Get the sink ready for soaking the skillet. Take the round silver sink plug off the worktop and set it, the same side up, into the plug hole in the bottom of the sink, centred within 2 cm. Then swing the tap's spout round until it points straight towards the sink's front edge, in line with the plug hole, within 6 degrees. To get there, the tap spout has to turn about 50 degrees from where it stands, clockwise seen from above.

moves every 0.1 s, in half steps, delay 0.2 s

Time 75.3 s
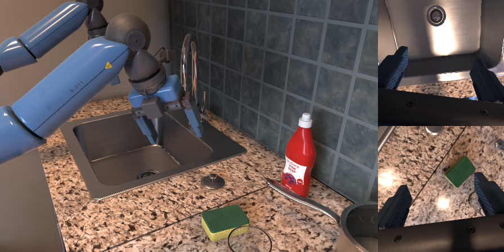C526 R493580403532592521593473475094e411562358 L443578498519598503523498403094e368552460

hold
R499498498503500496500 L509494491501502497500
R498494496504500491500 L522488477501504493500
R498484492508500485500 L539478459501508488500
R496470488511500478500 L556468443500510484500
R495450487512502476500 L565462431500512479500
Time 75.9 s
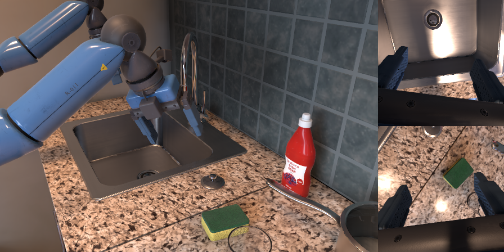C526 R493579403537590523592469475094e410563357 L446576495523597503520498402094e369552459

R494434485512502476500 L568460428501514477500
R495426487513502477500 L571462428501514477500
R493420488511502478500 L571462428500514479500
R494418489509502479500 L571460428500514479500
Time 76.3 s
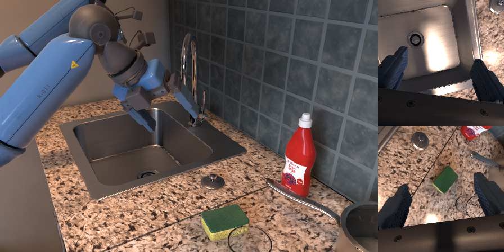C526 R492564399554578532584454469094e404568353 L463567478540592500509496400094e374551452

R494416489508502482500 L572460427499514478500
R493416488508502485500 L571462428499514478500
R495416487508502485500 L570460427501514477500
R496420488509502486500 L570458427501512477500
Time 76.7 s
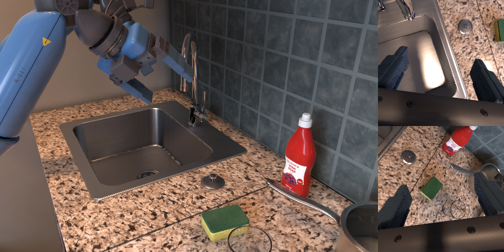C526 R491548397564568535577446465094e405568353 L477560464552585496499496400094e378548448

R495428491507502487500 L568458428501512477500
R496444493504500491500 L561464436500512479500
R497462495502500495500 L552468445500512484500
R499478498 L539476459501508488500
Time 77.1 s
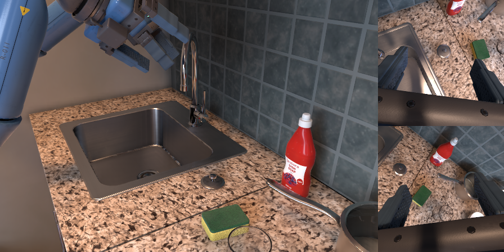C526 R490530394571559538570440461094e410564354 L494550447566574490487498401094e385541440

R498492501501500497500 L528484472500506491500
L515490485501504493500
L504494495
hold
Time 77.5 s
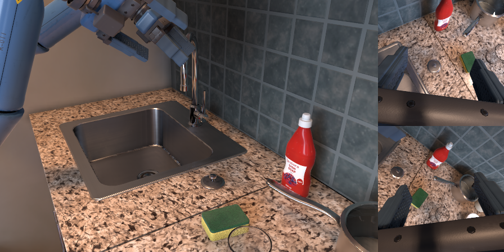C526 R490528394572557539569439461094e411563355 L501546440570570487482500402094e387538438

hold
hold
R500502500 L498504501
R500508500e501508502 L498510501e500510500
R500516500e503518501 L500516500e500518500
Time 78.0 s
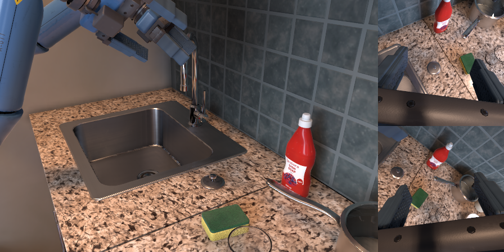C526 R490528394572557539569439461094e411563355 L501546440571569487482500402094e387538438

R500526500e503526501 L500524500e502526499
R500534500e503534501 L500534500e500534500
R500542500e500540500 L500542500e500542500
R500548500e496546497 L500548500e498544501
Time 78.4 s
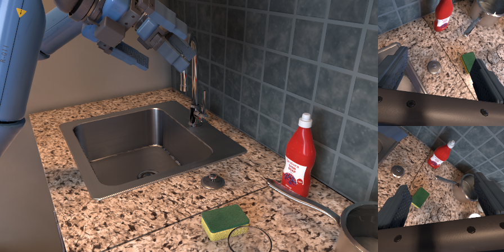C526 R490533394572557539569439461094e411567355 L501551440571569487482500402094e387542438

R500552500e492546498 L500552500e497546499
R497544499e497542499 L498546501e498544501
R497538499e501540502 L497538499e500542500
R500538500e503540501 L499536498e500540500
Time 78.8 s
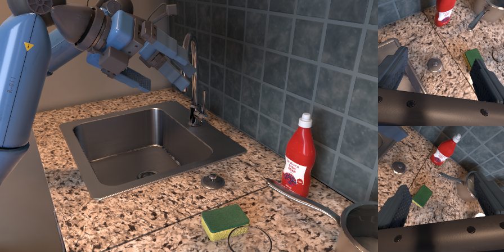C526 R490544394572557538569439461094e410577354 L501562440571570487482500402094e387552438

R500540500e500540500 L500540500e500540500
R500542500e500540500 L500542500e500540500
R500540500e500540500 L500540500e500540500
R497540499e500540500 L500540500e500540500
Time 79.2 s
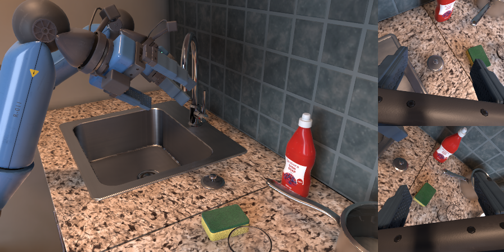C526 R490554394572557539569439461094e410589354 L501572440571569487482500402094e387563438

R497538499e501540502 L500538500e500540500
R500540500e501540502 L498540501e500542500
R500538500e503538501 L498536501e500540500
R500540500e500540500 L500538500e500540500
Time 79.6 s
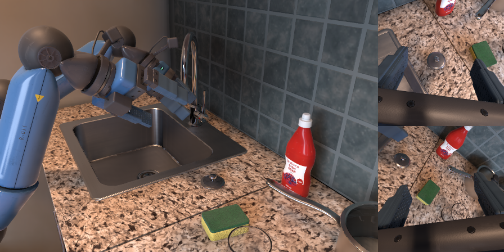C526 R490563394572557539569439461094e410598354 L501581440571569487482500402094e387572438

R500538500e503540501 L499538498e500540500
R500538500e503540501 L499540498e500540500
R497540499e500540500 L500540500e500540500
R497540499e500540500 L500540500e500540500
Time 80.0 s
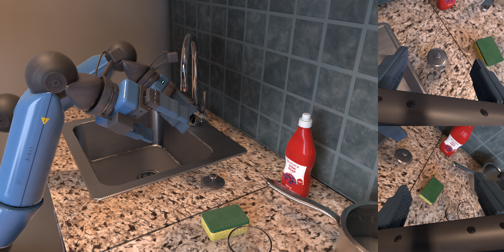C526 R490571394572557539569439461094e410604354 L501589440571569487482500402094e387579438

R500540500e500540500 L500540500e500540500
R500538500e503538501 L500538500e500540500
R500540500e500540500 L498540501e500542500
R500540500e500540500 L498540501e500542500
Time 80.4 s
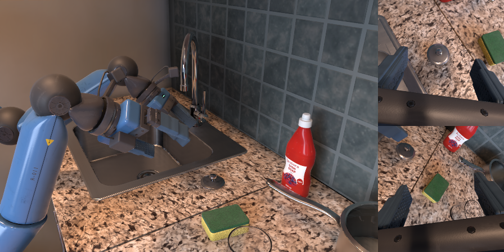C526 R490581394572557539569439461094e410616354 L501599440571569487482500402094e387590438

R500540500e500540500 L500540500e500540500
R497538499e501540502 L499538498e500540500
R497534499e505536502 L499532498e502538499
R500524500e509530504 L500524500e503532501
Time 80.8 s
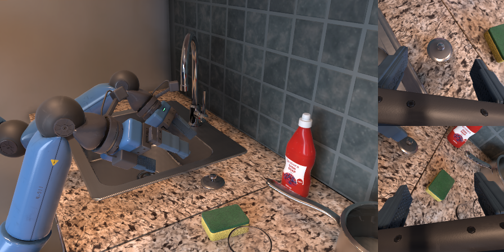C526 R490589394572557539569439461094e410623354 L501607440571569487482500402094e387597438

R500514500e506518503 L500514500e503520501
R500508500e503508501 L498506501
hold
hold
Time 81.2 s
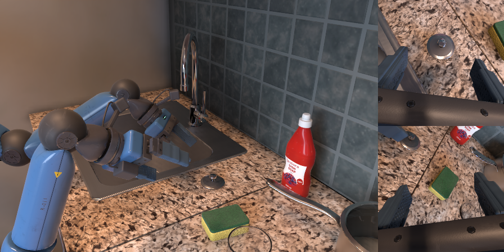C526 R490594394572557539569439461094e411629355 L501612440571569487482500402094e387604438

L499502498
hold
L502502499500500500460
L510508497500500500460
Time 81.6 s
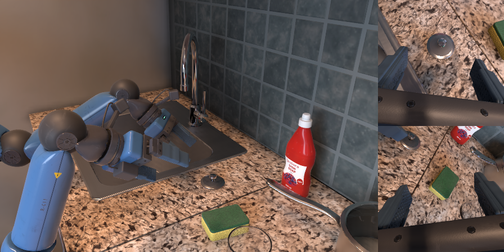C526 R490594394572557539569439461094e411629355 L501612440571569487482500402094e387605438

L522514495500500500460
L537524489
L549532485498500501460
L552536486498500501463
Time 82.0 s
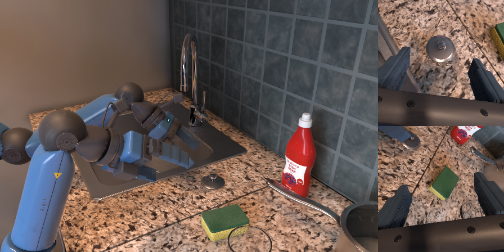C526 R490594394572557539569439461094e411630355 L505614439571570487482500402081e388603437

L548536488
L537538489
L526538493
L514534497
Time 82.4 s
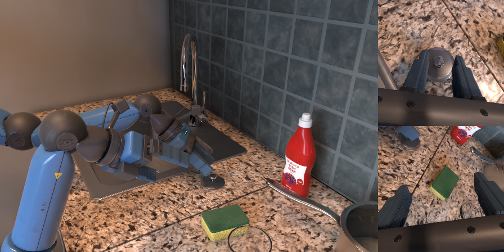C526 R490594394572557539569439461094e411630355 L516624436570570487482499402037e396588436

L504526500
L500514500
hold
hold
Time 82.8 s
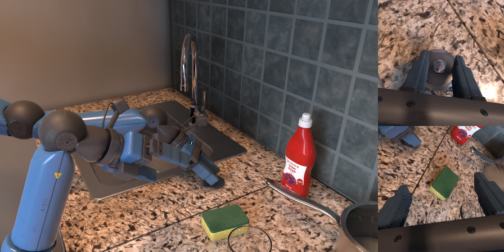C526 R490594394572557539569439461094e411630355 L518629436570570487482499402037e397583436

L499500498500498500464
hold
hold
hold
hold
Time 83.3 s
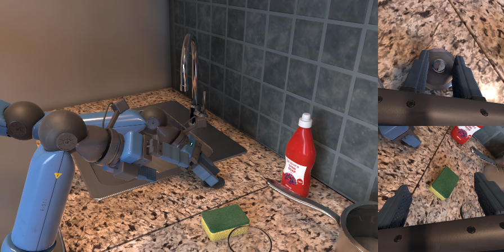C526 R490594394572557539569439461094e411630355 L518630436571570487483499401035e397584435

hold
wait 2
R500496500 L498498501
R500486500e500486500 L498488501e500488500
R498472501e500472500 L500470500e500470500
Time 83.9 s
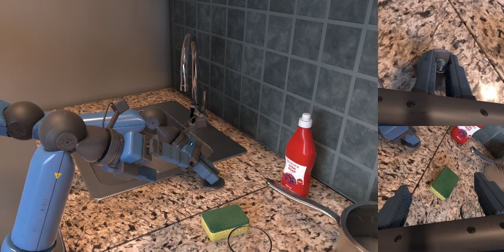C526 R490594394572557539569439461094e411630355 L518630436571570487483499401019e397584435

R497458499e503460501 L500454500e500462500
R497448499e508454502 L497448499e498464501
R499452498e504456503 L499452498e498462501
R500458500e501460502 L500458500e500462500
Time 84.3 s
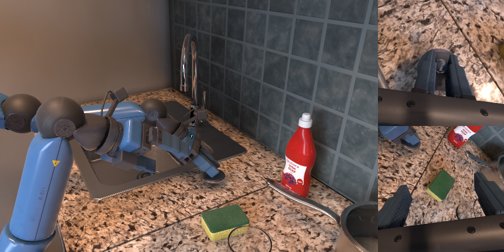C526 R490587394572557539569439461094e412624355 L518622436570570487483499401019e397579436

R500462500e500462500 L500462500e500464500
R500464500e497462499 L500464500e500462500
R500464500e497462499 L500462500e500462500
R497462499e500462500 L500460500e500462500
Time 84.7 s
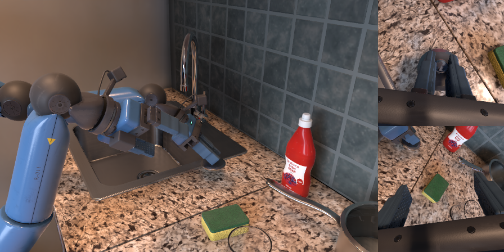C526 R490577394572557539569439461094e412615355 L518613436571570487483499401019e397570435

R497466499e497464499 L498466501e500464500
R500478500e491472496 L498478501e500464500
R500492500e492486498 Le500480500
hold
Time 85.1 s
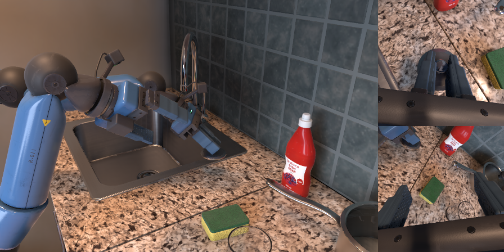C526 R490569394572557539569439461094e411605355 L518605436570570487483499401019e397560436

hold
hold
hold
L487498514500498500500
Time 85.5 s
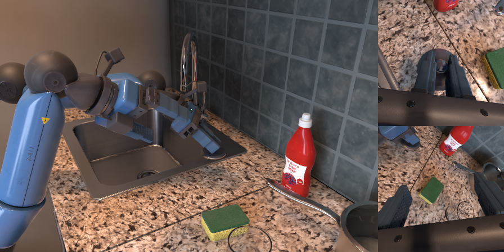C526 R490570394572557538569439461094e411605355 L518605436570570487483499401019e397559436

L470500532501496502500
L450508551500492504500
L438510567499488507500
L431518575499486507500
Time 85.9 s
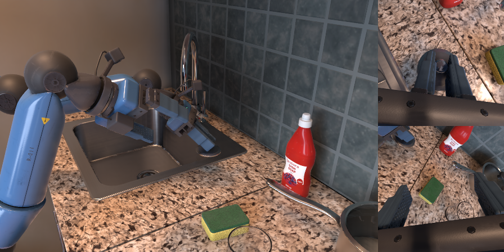C526 R490570394572557539569439461094e411605355 L514605440570571489485500401019e394567437

L429524576499486507500
L431532575500486509500
L433536574500488509500
L434542571499488507500
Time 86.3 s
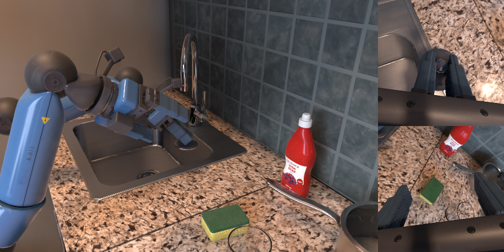C526 R490569394572557539569439461094e411605355 L498610457567574496496498400019e384583442

L436546571499488507500
L437550570502488508500
L438554567501488506500
L439558564499488507500
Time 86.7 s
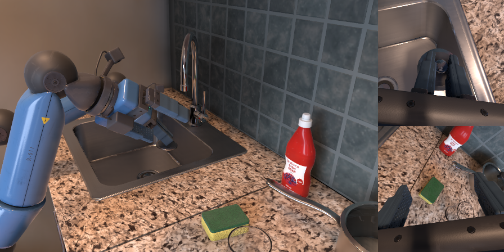C526 R490570394572557539569439461094e411605355 L484620472563578502505498400019e375593447

L441560563499488507500
L444562561501488506500
L446564560501488506500
L445566559501490506500
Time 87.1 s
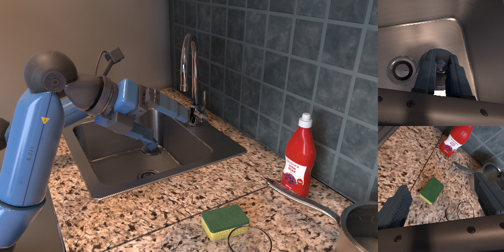C526 R490569394572557539569439461094e411605355 L470633487558581507514499401019e366600450

L448566555500490504500
L455560547500492504500
L463552538500494504500
L474536528502494504500
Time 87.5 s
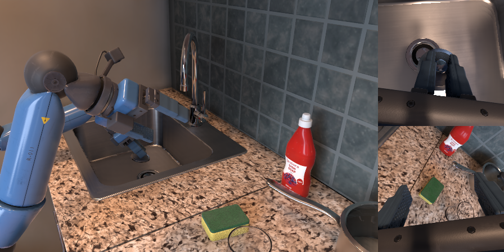C526 R490569394572557539569439461094e411605355 L459648499554583512522499402019e358605453

L483522516501496502500
L491510509
hold
hold
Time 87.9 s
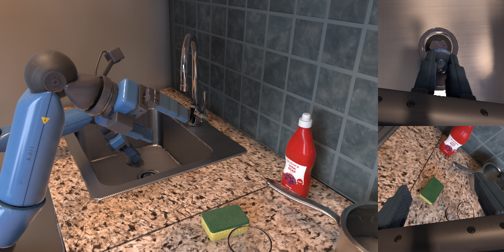C526 R490569394572557539569439461094e411605355 L454655505552584514525500403019e355606454

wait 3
L501498497
hold
hold
L498498501
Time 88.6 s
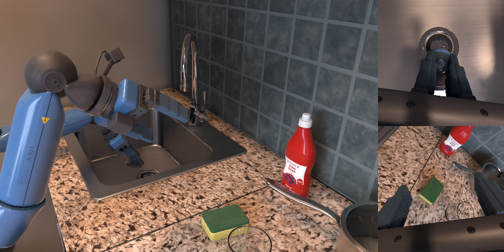C526 R490569394572557539569439461094e411605355 L454655504552584514525500403019e355606454

hold
L500502500
L513514502
L526528506
L535540511499498503500
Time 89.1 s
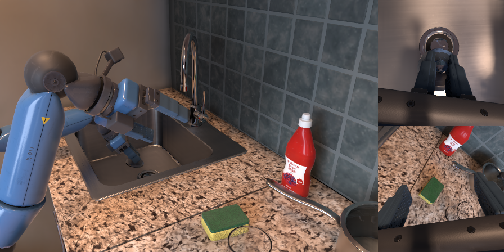C526 R490569394572557539569439461094e411605355 L454656505552584514525500403019e355606454

L537546510
L532544508
L521540505
L510532502
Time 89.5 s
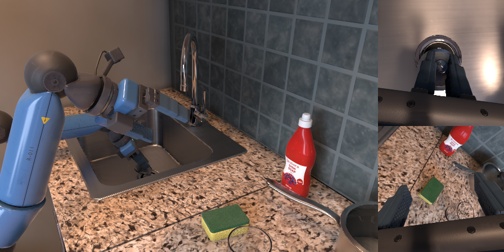C526 R490570394572557538569439461094e411605355 L462665507551585513526500403019e363599458

L502524499501500497500
L499512498502500492500
L496506497504500486500
L497502499502500490500
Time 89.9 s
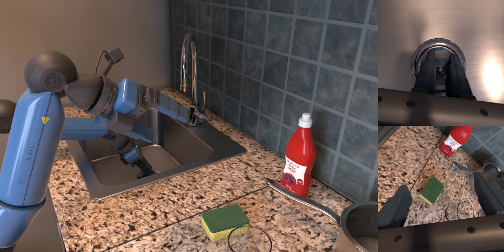C526 R490569394572557539569439461094e411605355 L464672507552584514526500403020e369592462

hold
L500500500
hold
L500500500500500500540
L500500500500500500540
L500498500500500500540
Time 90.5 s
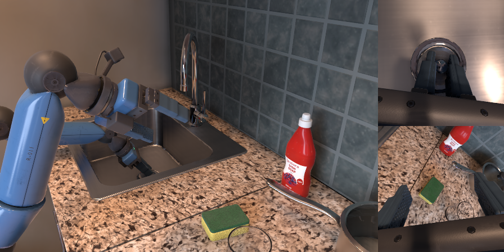C526 R490569394572557539569439461094e411605355 L463672507557581515526500403019e366596460

L500496500500500500540
L499496498500500500540
L499496498500500500540
L499494498500500500527
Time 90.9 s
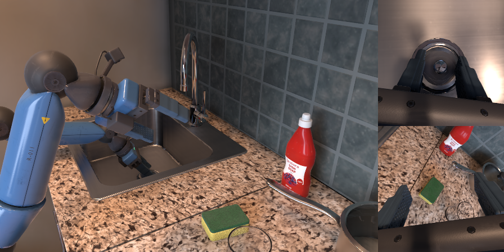C526 R490570394572557539569439461094e411605355 L463672507557581515526500403053e365597460

L496478500
L490456498
L485428497
L482408492499500498500
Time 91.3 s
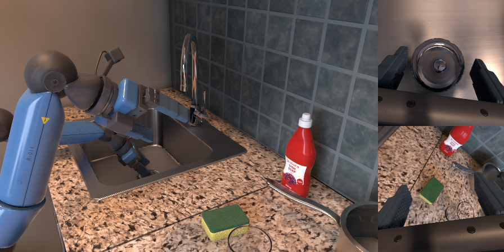C526 R490569394572557539569439461094e411605355 L463669507557581515526500403094e364598459

L487398489501502497500
L495394487502504495500
L508394482501504493500
L518394479500506491500
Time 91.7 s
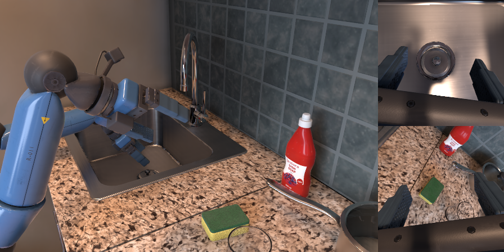C526 R490569394572557539569439461094e411605355 L460651505558580515526500403094e357605455

L529396473502508490500
L536400470502508487500
L542402469501508486500
L547402468501508486500
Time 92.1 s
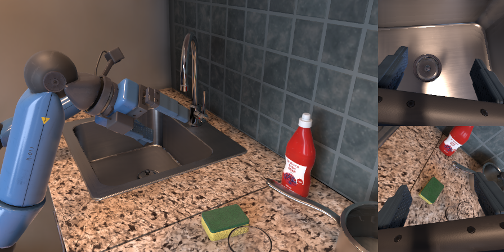C526 R490569394572557539569439461094e411605355 L463627501564576514521499402094e359604454

L547402466503510485500
L546404467502510483500
L546404467500510484500
L547406468501508486500
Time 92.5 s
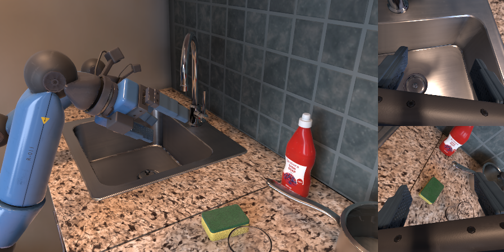C526 R490569394572557539569439461094e411605355 L473606494572568511515499401094e365599455

L540418472502508487500
L532432476502506487500
L523450483502504490500
L516466487501504493500
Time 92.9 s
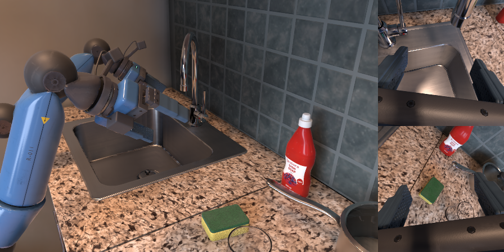C526 R490569394572557539569439461094e411605355 L483586487580560506508499400094e373592455

L508482494
hold
hold
hold
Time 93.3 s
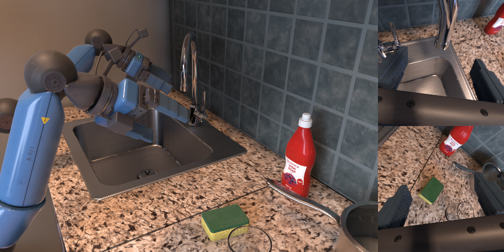C526 R490569394572557539569439461094e411605355 L487578484583555505506500400094e376589455

hold
hold
L498500501
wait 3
L515504499500500500460
L531508499500500500460
L541512501500500500460
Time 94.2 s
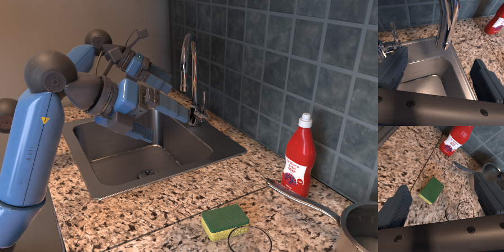C526 R490569394572557539569439461094e411605355 L487578484583555505506500400094e376589455

L547512502500500500460
L547514502500500500467
L544512502
L534508500
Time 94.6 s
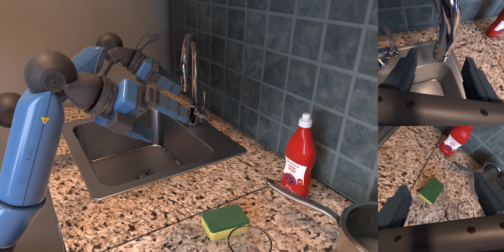C526 R490569394572557539569439461094e411605355 L495581484583556504505500400059e380584455

L524504498
L511504499
hold
L498500501
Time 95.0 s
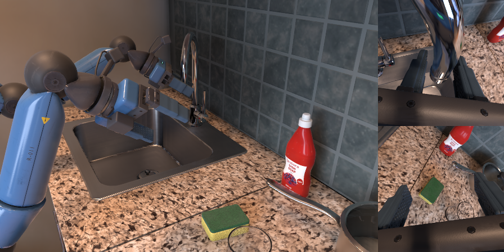C526 R490569394572557539569439461094e411605355 L504583485583555504505500400041e384577455

L498498501500500500485
hold
hold
hold
hold
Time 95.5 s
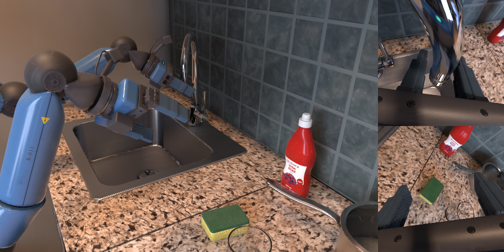C526 R490569394572557539569439461094e411605355 L504583485583555504505500400039e384577455

hold
L497500499
L483500502
L465500507499498503500
L451500515500494504500
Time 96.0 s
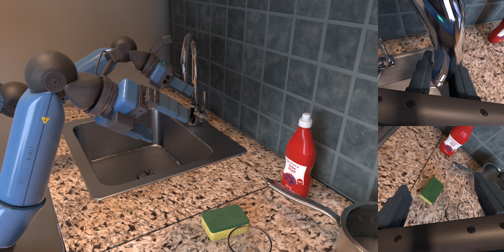C526 R490569394572557539569439461094e411605355 L503583485583555504505500400028e384577455

L444500523500494504500
L443500528499494503500
L443500533501492502500
L446500540501490502500
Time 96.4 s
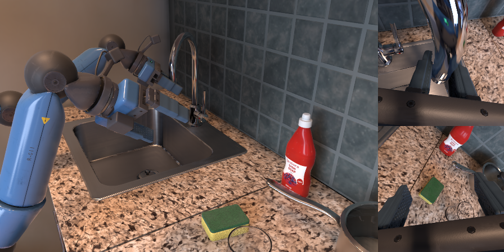C526 R490570394572557539569439461094e411605355 L492583489581558507509500400028e379584456

L448500543499490503500
L453498548499490503500
L457498552501490502500
L463500554500490500500
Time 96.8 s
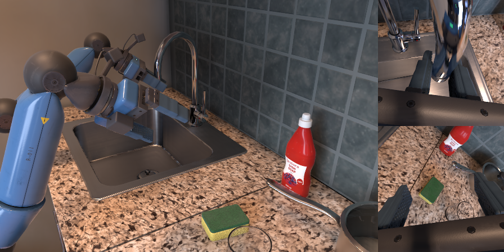C526 R490569394572557539569439461094e411605355 L480583496580559512515500401028e373590458

L469500553500490500500
L478500544501492502500
L488500529501494502500
L495500516500496500500
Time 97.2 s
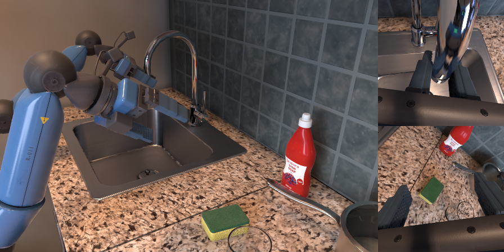C526 R489569394572557539569439461094e411605355 L472583507579559517522500402028e369592462

hold
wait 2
L500498500500500500540
L500498500500500500540
L499498498500500500540
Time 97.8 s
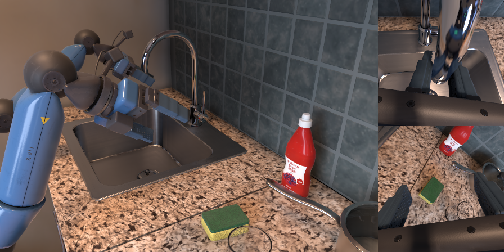C526 R490569394572557539569439461094e411605355 L471583510578559519524500403028e368592463

L496496497500500500540
L484492495500500500540
L471484493500500500540
L456476489500500500530
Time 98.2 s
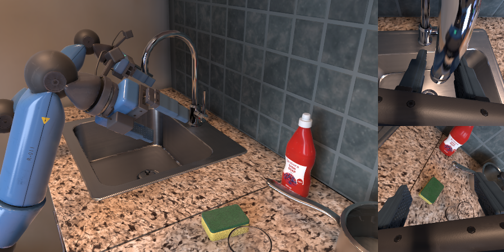C526 R490569394572557539569439461094e411605355 L470583510578559519524500403050e368592463

L443472487
L436468486
L435468485
L442472485
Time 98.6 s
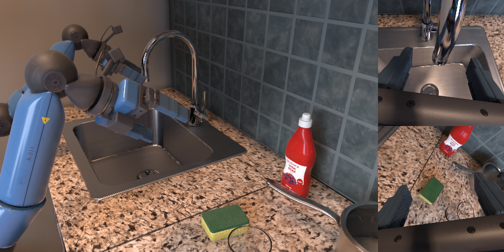C526 R490570394572557539569439461094e411605355 L461578507578559519524500403088e365596463

L453478489
L467482493
L477488494
hold
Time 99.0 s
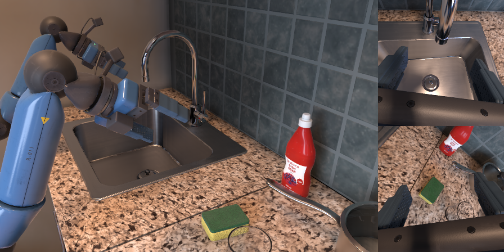C526 R490569394572557539569439461094e411605355 L449572504578559519524500403094e361599463

L497498499
hold
hold
hold
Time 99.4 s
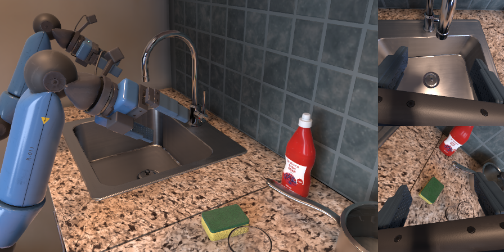C526 R490569394572557539569439461094e411605355 L446571504578559519524500403094e360599463

hold
hold
hold
hold
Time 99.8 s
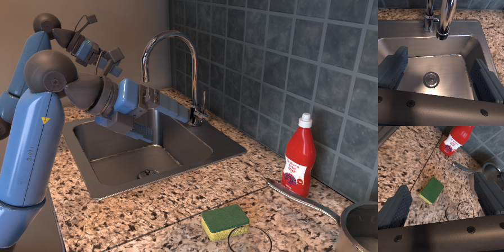C526 R490569394572557539569439461094e411605355 L446571504578560519524500403094e360599463

hold
hold
hold
hold
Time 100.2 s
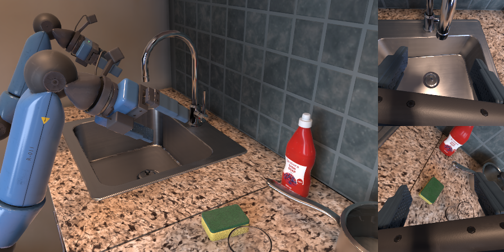C526 R490569394572557539569439461094e411605355 L446571504578560519524500403094e360599463

done
